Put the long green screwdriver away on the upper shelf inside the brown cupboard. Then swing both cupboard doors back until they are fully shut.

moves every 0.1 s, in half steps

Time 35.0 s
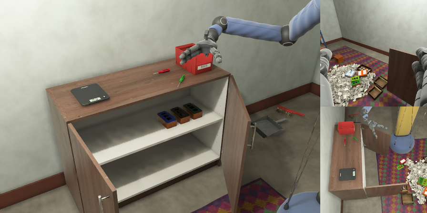C531 R550644613468514406406510534153t500408677i515590678m485590678e684646703

R499502497
hold
R498502496
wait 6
R498502499t500501500i500499500m500499500
R497504512506500499500t500509500i500491500m500491500
R495506530510500499500t500512500i500488500m500488500
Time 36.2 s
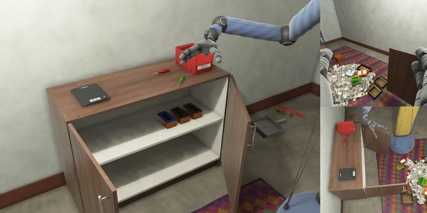C531 R550645614468515407406510534153t500411677i515587679m485587679e684645704

R492506554515500498500t500511499i500489499m500489499
R489510573522500495500t500508499i500490499m500490499
R486512586527500496500t500506500i500489500m500489500
R487516591529500495500t500506500i500488500m500488500
R486520593529500495500t500506500i500488500m500488500
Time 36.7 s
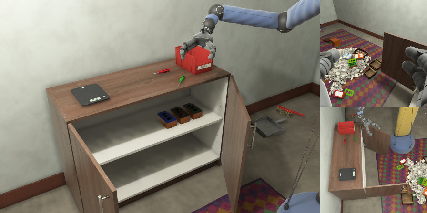C531 R547647636468534412407506536119t500426677i515568678m485568678e681627716

R484524592529500495500t500507500i500488500m500488500
R485528590529500495500t500508500i500488500m500488500e499418542
R485532590529500495500t500509500i500488500m500488500
R486538589530498493500t500509500i500488497m500488497
R488542587529498495500t500509500i500488491m500488491
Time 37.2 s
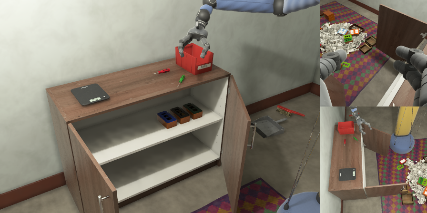C531 R543655662471557423406500535088t500439677i515549677m485549677e675607726

R487548584529500495500t500510500i500487485m500487485
R488552582529500495500t500510500i500488486m500488486
R487556580529498495500t500511496i500496493m500496493e489450514
R487560580529498495500t500512489i500497496m500497496e488454511
R488564575529500495500t500512484i500497498m500497498e486482503
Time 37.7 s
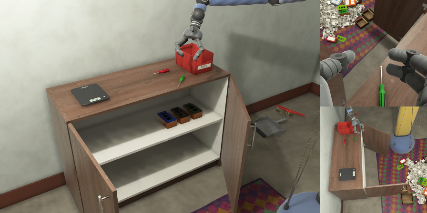C531 R540670686475576440406495533056t500456672i515534661m485534661e667593730

R489568573529500495500t500512487i500497499m500497499e485500498
R489570569528498497500t500507497i500498499m500498499
R491574566527498496500t500497502i500499500m500499500
R492572561525498494500t500499498
R490566553524498496500t500501496
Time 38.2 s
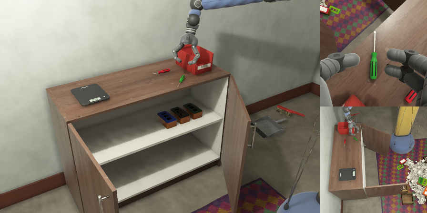C531 R537689706480589458405492529045t500464662i515531660m485531660e657589729

R494552539518500497500t500501498e495508497
R497534524513500499500t500505499i500495499m500495499e506528494
R499518509t500501499i500501500m500501500
Rt500501499i500501500m500501500
R499502497
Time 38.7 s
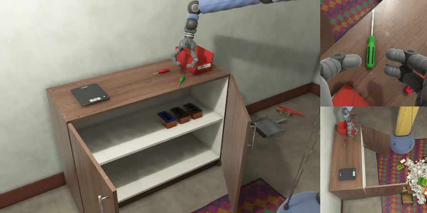C531 R536697713481592466404491528040t500467658i515530660m485530660e655591727

hold
hold
hold
R496502495
R497502493
hold
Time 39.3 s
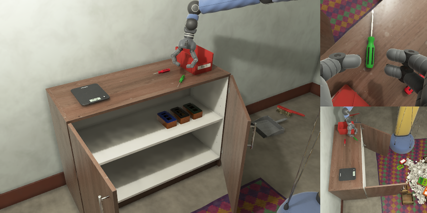C531 R536697712481592467404491528041t500467658i515530660m485530660e654591727

hold
hold
R499514494503500499500
R496530491506500499500
R495546490508500498500
R495554490508502498500
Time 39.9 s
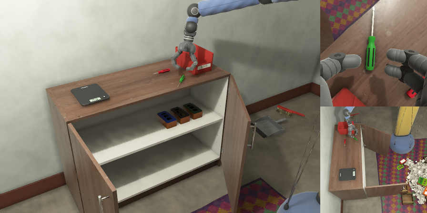C531 R536703711482594470404490527041t500467658i515530660m485530660e652592726

R494552487506502499500
R496544488504500498500
R495536490
R495530492502500501500
R497518493
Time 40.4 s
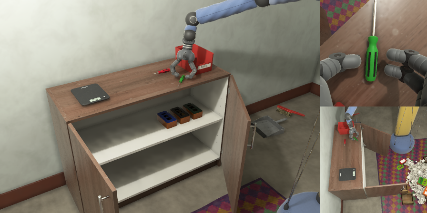C531 R535714709483595473404491528041t500467658i515530660m485530660e649595724

hold
hold
hold
R499502497
R499506497
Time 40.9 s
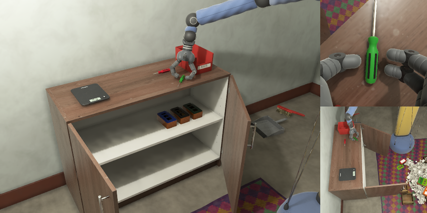C531 R535715709483595473404490528041t500467658i515530660m485530660e649595724

R499512497
R499514497
R499512497
R499512497
R498512496e506500502
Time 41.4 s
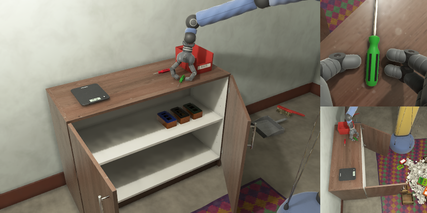C531 R535717709483595473404490528041t500467657i515530660m485531659e648596724

R499500497t500500501e514502504
hold
hold
hold
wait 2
R498502496t500506500i500495500m500495500
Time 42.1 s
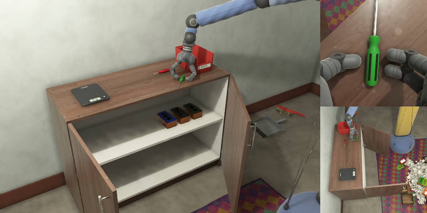C531 R535717709483595473404490528041t500468658i515530660m485531660e648596724

hold
Rm500495500
Rt500503500i500495500m500495500
Rm500496500
Rt500502500i500495500m500496500
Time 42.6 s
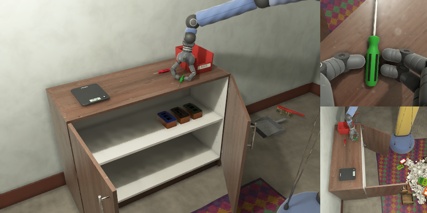C531 R535717709483595473404490528026t500474659i515523660m485523660e648596724

Rt500503500i500495500m500496500
Rt500504500i500495500m500496500
Rt500504500i500495501m500496501
Rt500499500i500495501m500500501
Rt500501498i500499499m500499499
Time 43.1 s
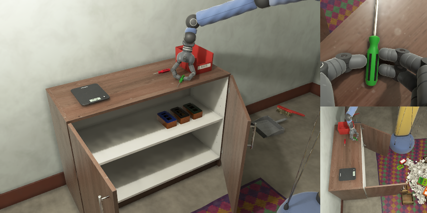C531 R535717709482595473404490528020t500476659i515517661m485520660e648596724

Rt500507496i500495496m500495497
Rt500513493i500492494m500491495
Rt500514493i500490494m500489495
Ri500488494m500489495
hold
hold
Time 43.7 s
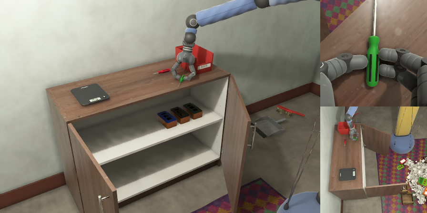C531 R535717709483595473404490528017t500479657i515517660m485519659e648596724

R500484500t500513494m500489495
R500468500
R502452501
R503442499
R501440487500504500500
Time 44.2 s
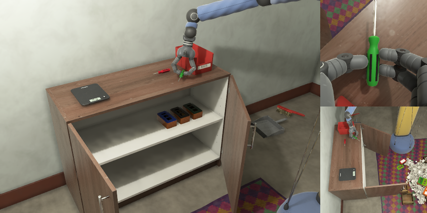C531 R535707710482595473404490528017t500479657i515518660m485519659e651593726

R498448470502506501500
R494464442503512502500
R490480415503518502500t500512495i500487493m500488495e529520502
R488494400505520503500
R487502394505520503500
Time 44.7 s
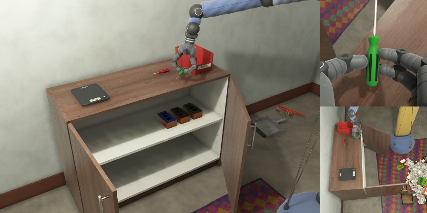C531 R534698693477595479409486540017t500479658i515517660m485519660e655596726

R488504393504522505500
R487506394504522505500e503522492
R487514394504522505500e491514492
R485524396506524506500
R484538402506526506500
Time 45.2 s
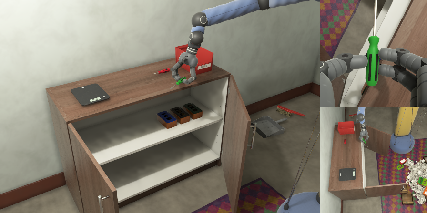C531 R530701665469595491421479558017t500479658i515517660m485518660e647599722

R481548410504526505500e466512483
R483556430504522505500e470512483
R486558448504518505500e488536481
R487562456502518504500e504556479
R486576465504520505500e511572471
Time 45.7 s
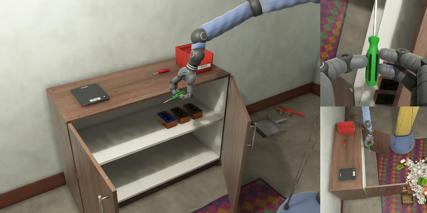C531 R526715649464593503436473572017t500479658i515517660m485518660e635608714

R485590471506522506500e515582465
R486600477506522506500e519582462
R485602483506522506500e519574462
R483604489506522506500i500487492e517568461
R484604492506522506500e515560462
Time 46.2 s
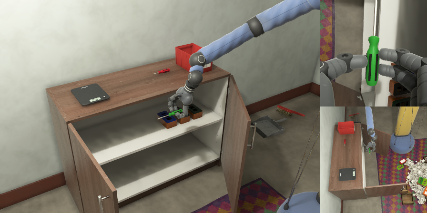C531 R521742643461591515454467582017t500479658i515517660m485518660e635634698

R486604491507522507500e511556460
R485604493507522507500e513558454
R485604493506522506500
R485604493506522506500
R485600493507520507500
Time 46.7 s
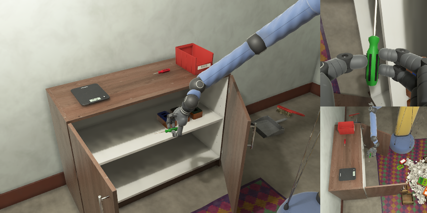C531 R517770640462588528473461588017t500479658i515517660m485518660e634652679

R486592496507520507500e485530453
R488572500506516506500
R493550500504510505500
R498528503
hold
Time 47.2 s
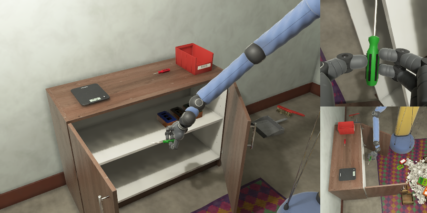C531 R515786638463586536486457589017t500479658i515517660m485518660e630659666

hold
R500502500
hold
hold
hold
R501504503
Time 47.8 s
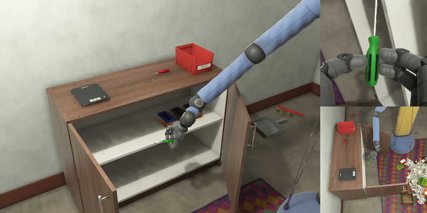C531 R515786639463586536486456589017t500479658i515517660m485518660e630659667

hold
hold
Rt500512495i500486491
hold
R498502503
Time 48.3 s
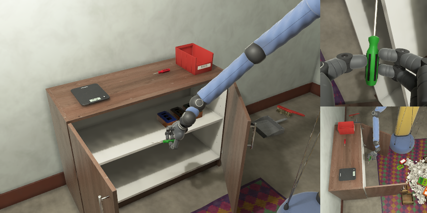C531 R515787639463586536486456589016t500478659i515516659m485517659e630659667

R493506515
R487510532t500514494i500486492m500489495
R481514549
R476518563e494484517
R475520569e489482517
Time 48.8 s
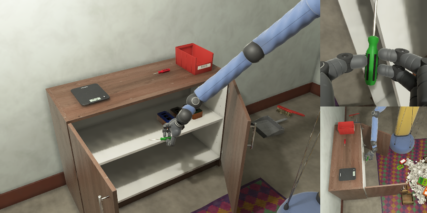C531 R510790652463586536486456589016t500479660i515516659m485517659e628658667

R475518569e491486514
R475520569e492488509
R474518571e487490506
R473518573e485490502
R474518571e483492496
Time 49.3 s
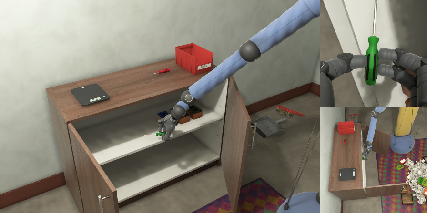C531 R503795672463586536485457589016t500479660i515516659m485517659e623655665

R473516568e479492492
R478518562e479494489
R483518546
R489518529t500514492
R493520515
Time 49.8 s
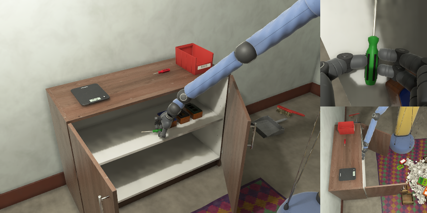C531 R498800685463586535485457589016t500479660i515516659m485517659e615655658

R496518502
R500510500
hold
hold
hold
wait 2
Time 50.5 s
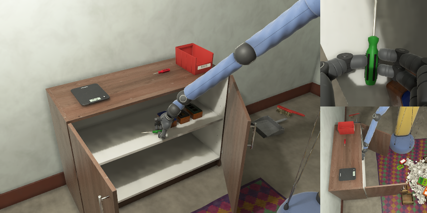C531 R498801685463586536486457589016t500479659i515516659m485517659e614655655

R498502496
hold
hold
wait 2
R498506499
R498512499
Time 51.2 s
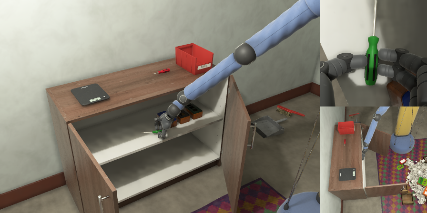C531 R498802685463586536486457589016t500479659i515516659m485517659e613656654

R499514497
R501514498
R498502499
R500500500
hold
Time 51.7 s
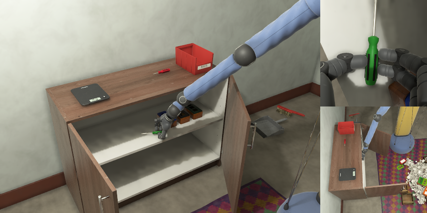C531 R498803685463586535486457589016t500479659i515516659m485517660e612656652

hold
hold
hold
Rt500512493i500488494m500491496
Rt500505498i500495498m500496499
Rt500499500i500501500m500501500
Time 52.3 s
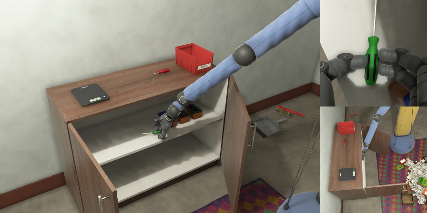C531 R498803685463586536486457589016t500479659i515516660m485517660e613656652

Rt500498500i500502500m500502500
Rt500497499i500503499m500503499
Rt500496500i500505500m500504500
Rt500490501i500511500m500510500
Rt500489501m500509500
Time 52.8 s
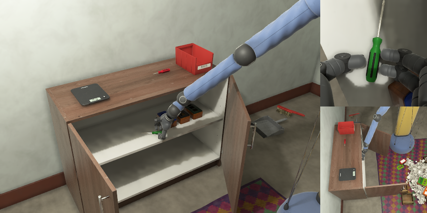C531 R498803685463586535486457589027t500474659i515523660m485523660e613656652

Rt500489501
Rt500492501i500503500m500503500
hold
R499508497503500499500t500495500
Rt500496500
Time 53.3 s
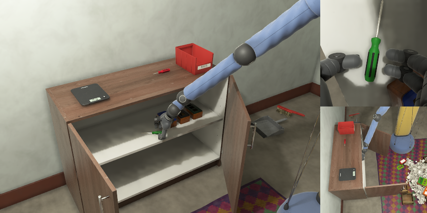C531 R498802686463586535486457589040t500467658i515529660m485529660e612656653

hold
Rt500497501
R500508496
R500506496t500497502
Rt500498502
R500504496
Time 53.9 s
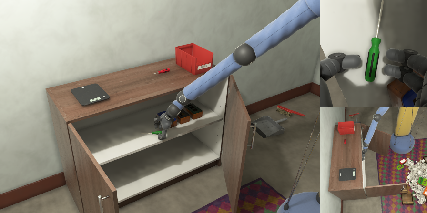C531 R498802685463586535485457589040t500467658i515529660m485529660e613656653

hold
R499502497
R500492496t500499501
R502480494
R508474484t500502500
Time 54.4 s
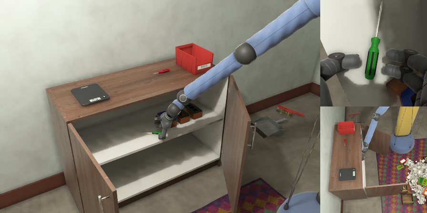C531 R498799685463586536486456589041t500466659i515529660m485529660e615655657

R518476469t500503499
R529480443
R539486420e547500546
R543490409e544502540
R546490406e542504531
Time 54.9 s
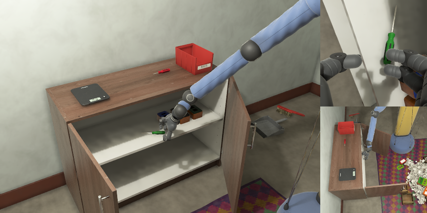C531 R507793668463585536486456589039t500469659i515529660m485529660e625655668

R548488405498500499500e542506527
R547484407e539506525
R550470418497500501500e543498537
R553452432496498500500e560496547
R548432457491498499500e579498555
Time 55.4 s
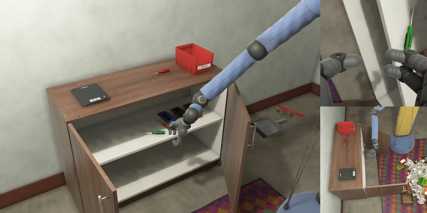C531 R521785646462586534485458589039t500469659i515529660m485529660e636657675

R545420481490498501500e581490563
R540410497490496501500e590490560
R538408503490496501500e597496549
R539408506488496500500e608510531
R539408506488498500500e607516518
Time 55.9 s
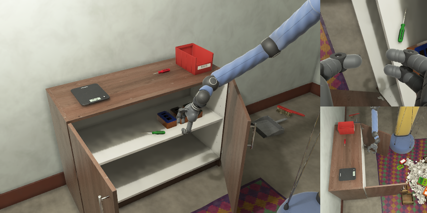C531 R533760643460589524482467593039t500469659i515529660m485529660e660658686

R544408509490498501500
R547412508490496501500
R555416511488496500500e591500517
R561420513487496501500e588494518
R567426514486496500500e589486524
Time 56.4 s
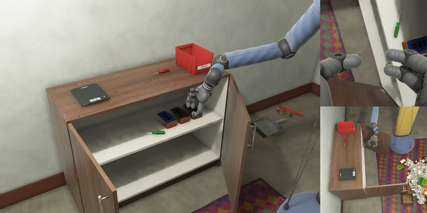C531 R547734646458590512480477595039t500469659i515529660m485529660e682660689

R572434513486496500500e589478528
R579440514486496500500e595468534
R584444518484496499500e605462533
R587448520484494499500e614458530
R590456519484494499500e624456524
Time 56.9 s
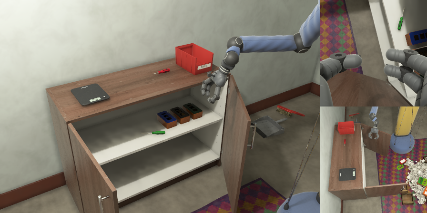C531 R570717651456590498476491597039t500469659i515529660m485529660e705653696

R593460518483496501500
R593460518483496501500
R595464518483494501500
R595470518484494499500
R600480514486496500500
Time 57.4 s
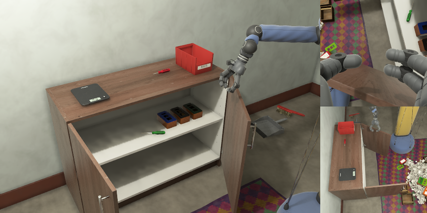C531 R596705656456588482471505596039t500469659i515529660m485529660e735642698

R602490508487496501500
R602502503490498501500
R602512500493498500500
R596526497
R590538496497498501500
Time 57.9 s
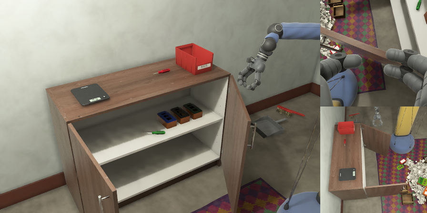C531 R624706658456586475469512594039t500469659i515529660m485529660e767634685

R564558496497500501500e585524388
R532578499e542580363
R508588495e511582382
R499588494e503550424
R498574496e505524456
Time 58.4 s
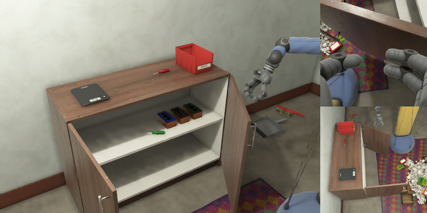C531 R634726658455585473469513594039t500469659i515529660m485529660e775649658

R499552497501500498500e505510473
R499528497
R499512497
hold
hold
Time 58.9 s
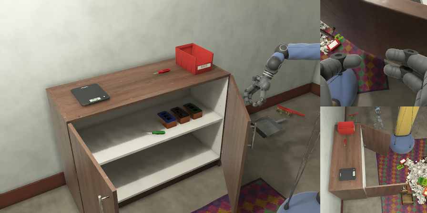C531 R634733658456586473469513594039t500469659i515529660m485529660e774652654

R485500498
R472500499
R465502499500502500500
R462502497500504500500
R454500497503510499500
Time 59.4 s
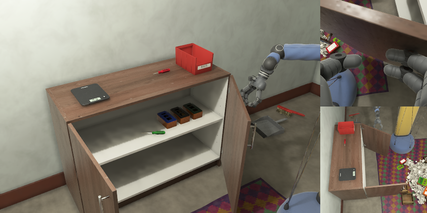C531 R627733658455585474470513594039t500469659i515529660m485529660e769655657

R447500497504514498500
R434500496506520499500i500502501
R426500498506528499500i500502501
R426500501508530498500
R429500504509530496500i500502501
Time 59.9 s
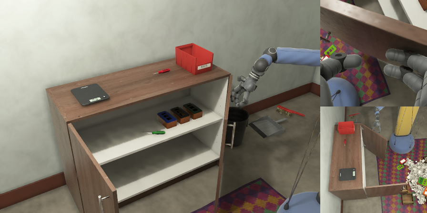C531 R610733658452587488492509599038t500469658i515530660m485529660e757665652

R429500507509532496500i500501500
R430500510508532498500i500499500
R435500513507530497500i500499500
R437500517508530495500
R443500518508528495500
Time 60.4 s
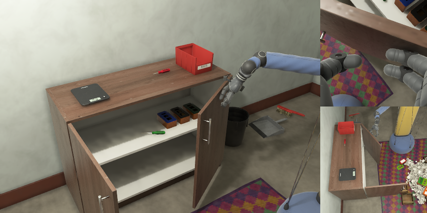C531 R591733663454589507521503598038t500469658i515530660m485529660e740677646

R446500518508526495500
R448502522508526495500
R450502523506526494500e451524476
R453500522506522494500e451526462
R458500521506520494500e459522467
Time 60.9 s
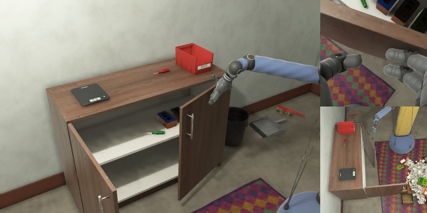C531 R577733670462590522543496590038t500469658i515530660m485529660e723684639

R463502521506520494500e466514483
R464502522506520494500
R467500522505518496500
R470502521503516495500
R473502521503514495500
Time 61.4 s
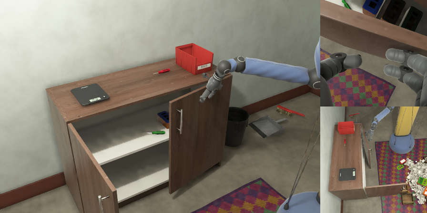C531 R569733677472591531558491581038t500469658i515529660m485529660e710686642

R476502516502514497500
R479500515502512497500
R481500514502512497500
R483500515502510497500
R485502512501508498500
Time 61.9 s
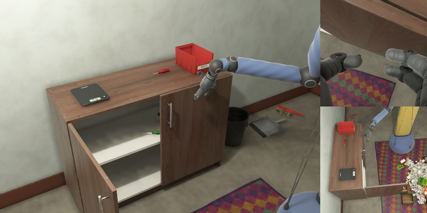C531 R563733682479591535567487573038t500469658i515529660m485529660e701685646

R486502510499508497500
R487500509499508497500
R491500504501504498500
hold
hold
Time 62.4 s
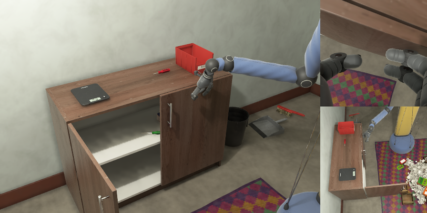C531 R561733684482591536570486570038t500469658i515529660m485529660e697685646

hold
R506496483
R514486466
R523474446
R526464426500496500500
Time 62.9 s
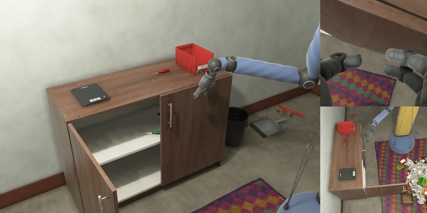C531 R564729678482591536570486570038t500469658i515529660m485529660e700686644

R516462411500494500500
R499462405499492502500
R476466404499488502500
R457470407497486501500
R440476412496484502500
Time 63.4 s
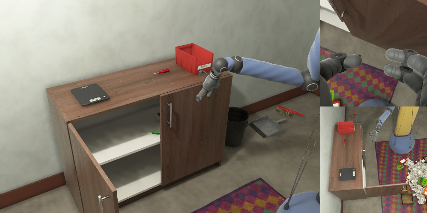C531 R562719653477591534564488576038t500469658i515529660m485529660e699688639

R430480416498482503500
R428480419498482503500
R428480419498482503500
R429482417497482505500e453508458
R427482421497482505500e452508456
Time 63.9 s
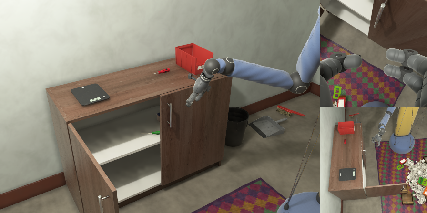C531 R543713631469591528550491586038t500469658i515529660m485529660e681689634

R429482422497482505500e452508456
R430482420498482503500e454506457
R430482420498480503500e454502457
R430482420497480505500e454500457
R430482420498480506500e453500458
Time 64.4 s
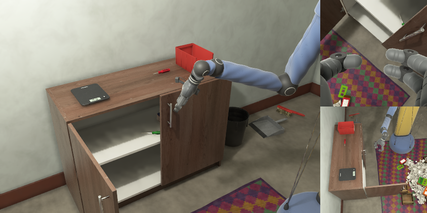C531 R523708609462590520535494594038t500469658i515529660m485529660e663688627

R428482419498482506500e451498457
R427482421497482505500e452496456
R428482419497480505500
R430482420497480505500
R430482420497480505500
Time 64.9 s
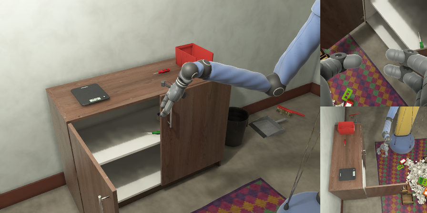C531 R504703587455589512518496598038t500469658i515529660m485529660e644684619

R430482420497480505500
R429484422497482505500
R430484420497482505500e447480464
R427482421498480506500
R427482421498480506500
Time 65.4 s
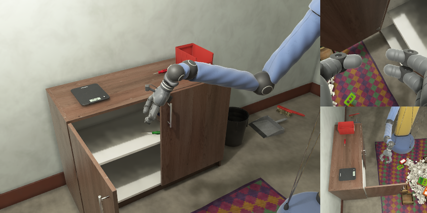C531 R484698566451587502500498600038t500469658i515529660m485529660e625677611

R430484420497480505500
R430482420497480505500
R430482420498480503500e448468462
R430484420498482503500e446464466
R427484421497482505500e447462468
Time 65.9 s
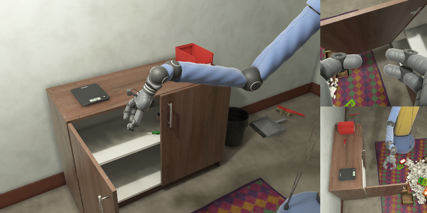C531 R465692544449585492482499598038t500469658i515529660m485529660e607666600

R427484421497480505500e448460467
R429482422497480505500e448456467
R430484420497482505500e449452465
R429484422497482505500e449446465
R427484421497482505500e446440461
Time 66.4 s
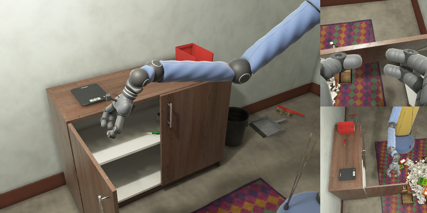C531 R445687523448583481465500594038t500469658i515529660m485529660e589650589

R427484421497482505500e447436460
R428484419498482503500e448428455
R427484421500482504500e447418450
R429486424498484506500e449412449
R433488429497486505500e457408442
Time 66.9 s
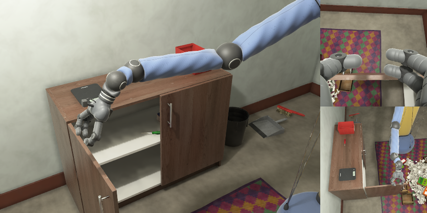C531 R426682501449581471450500587038t500469658i515529660m485529660e572624573

R447492445498490503500e470424446
R461498461499494502500e481442462
R478504479e493478489
R489504491
hold
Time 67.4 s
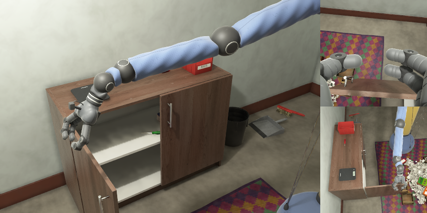C531 R418680493450580467445501584038t500469658i515529660m485529660e566605561

hold
hold
R494512494
R494522494e508544517
R494534494e507562519
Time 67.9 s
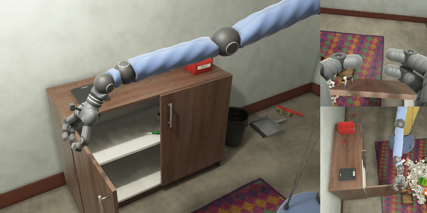C531 R418682492449580467445500584038t500469658i515529660m485529660e566607561

R493544496e507572519
R493550496e507572519
R496558495e508572517
R496560495e508568514
R494554494e508566514
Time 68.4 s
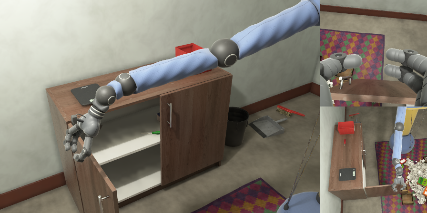C531 R418695493450580467445500584038t500469658i515529660m485529660e566619561

R493548496e506568516
R495548497e507570519
R495546497e507568519
R494544494e506566516
R494546494e506568516
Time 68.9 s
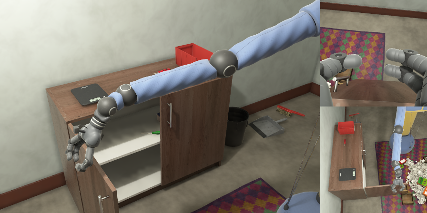C531 R418707493449580467446500584038t500469658i515529660m485529660e566631561

R496550495e506570516
R495548497e506568516
R495546497e506566516
R495546497e506564516
R495546497e506564516
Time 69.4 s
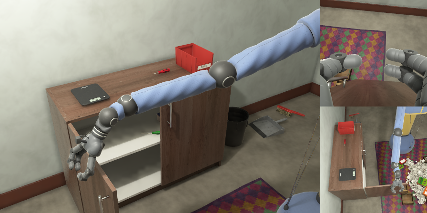C531 R418718493449580467445500584038t500469658i515529660m485529660e566644561

R495546497e506564516
R496542495e506564516
R496534495e505564518
R495522497e505552518
hold
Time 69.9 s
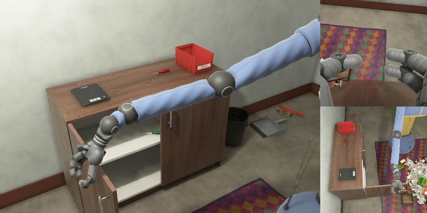C531 R418727493450580467446500584038t500469658i515529660m485529660e566655562

R496504495500498500500
hold
hold
hold
R510506504
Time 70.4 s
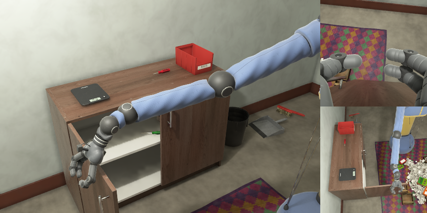C531 R418727493450580466445500583038t500469658i515529660m485529660e566654562

R521506511
R529508518502500501500
R531504518502498501500
R539508520506496502500
R549506527510496504500
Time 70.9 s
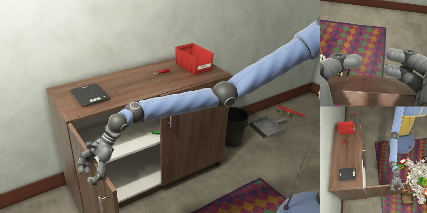C531 R427727498449580468444497583038t500469658i515529660m485529660e574674572

R567508536513492506500
R582510547519492507500e560598581
R584508554523490508500e556584583
R583508555523488508500e554570579
R580508560525486506500e552558575
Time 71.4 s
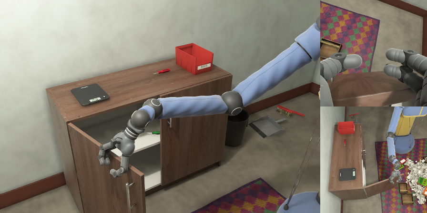C531 R448727513445580478438478575038t500469658i515529660m485530660e588695591

R575508564527486505500
R568506569528484504500
R563506573529484502500
R559506578532482501500
R555506582533482500500e535526549
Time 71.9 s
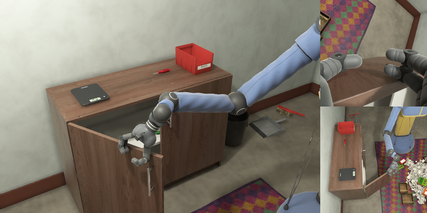C531 R467727533443581491430456556038t500469658i515529660m485530660e598705609

R546506584533482500500e531522536
R542506583533480497500e533526523
R537506583534480495500
R530504580532480494500
R524506577533480493500e541538469
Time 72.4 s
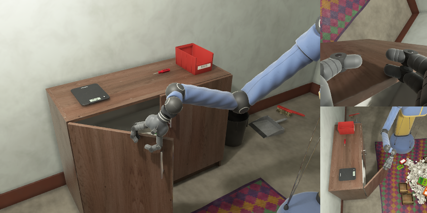C531 R479727557443582504421444527038t500469658i515529660m485530660e605710618

R519504578533480493500e548544457
R516506579533480490500e548542462
R513506577533480490500e540532474
R510506577531480489500e530524483
R505506581531482489500e521516492
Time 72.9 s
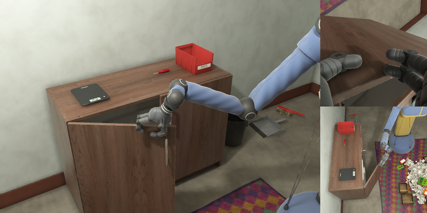C531 R484727580447583517415448494038t500469658i515529660m485530660e614717613

R500504578529482488500e515510498
R497504576527482487500e512508503
R495504575526484486500e508504510
R494504577525486487500e501498513
R491502570522488488500e496496514
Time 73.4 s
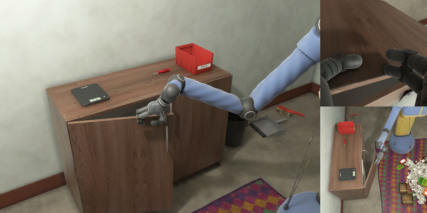C531 R484727602454584528413463468038t500469658i515529660m485530660e615717616

R487502565520488487500e498494522
R484504559516490486500
R485502554515492488500
R485502550514492490500
R483500546511492490500
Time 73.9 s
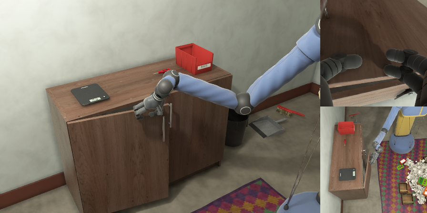C531 R480728619461584537413479455038t500469658i515529660m485530660e610713622

R483502541509494489500
R483502539509496489500e493490519
R485502531507496493500
R487502525506496494500
R488502523506496494500
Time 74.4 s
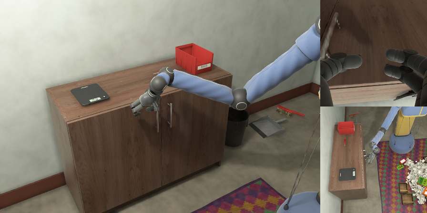C531 R476727630466584541414490449038t500469658i515529660m485530660e606709627

R487502520503496495500
R488502519503496495500
R489502517503498495500
R494502510
hold
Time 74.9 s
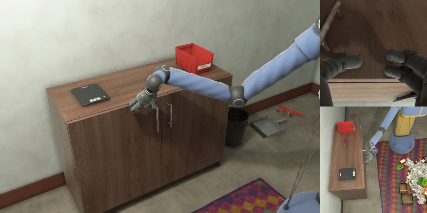C531 R474727635469585543415495447038t500469658i515529660m485530660e603706629

hold
hold
R506498483503498499500t500494503i500509505m500508505
R517490466t500490511i500517518m500517518
R530478446502498497500t500484517
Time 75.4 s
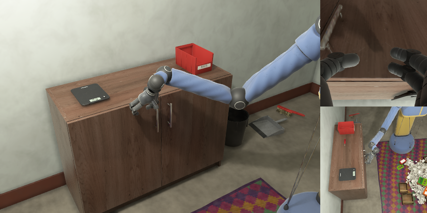C531 R477725631469585543416496446059t500461666i515543673m485543673e604707625

R539466430m500508510e527538424
R542452422t500494507e531534439
R542446427501500498500t500496503e528526456
R533454440t500500499e519518470
R522466457t500501499e516512505
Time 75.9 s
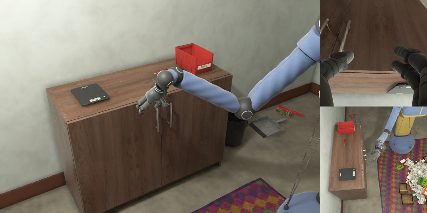C531 R487712613469585543416497446073t500451677i515547678m485546678e610714611

R518472464e514506545
R518474469e513498565
R512482474e508494562
R506490483e505492553
R504490486e500482564
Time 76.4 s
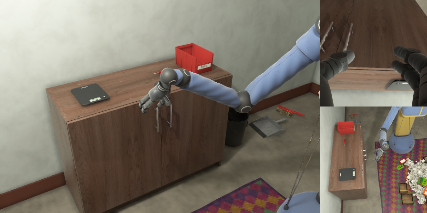C531 R491706607470585544416498446072t500452677i515547678m485546678e610712625

R504490486500500500500e496468585
R505498492e496472573
Re504490538
hold
R499502494
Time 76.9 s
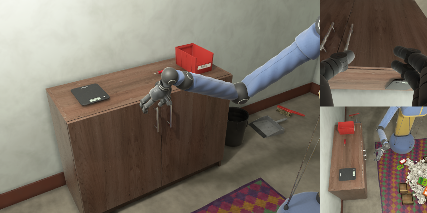C531 R492705605470585544416498446072t500452677i515547678m485546678e608706638

hold
hold
R498502499
hold
hold
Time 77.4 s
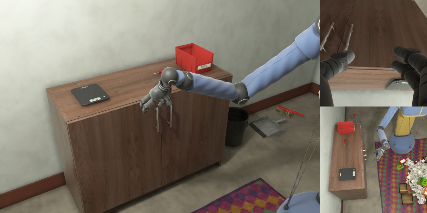C531 R492705605470585543416498446072t500452677i515547678m485546678e608706637

hold
hold
hold
hold
hold
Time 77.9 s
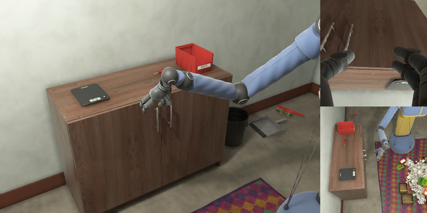C531 R492705605470585543416498446072t500452677i515547678m485546678e608706637

done
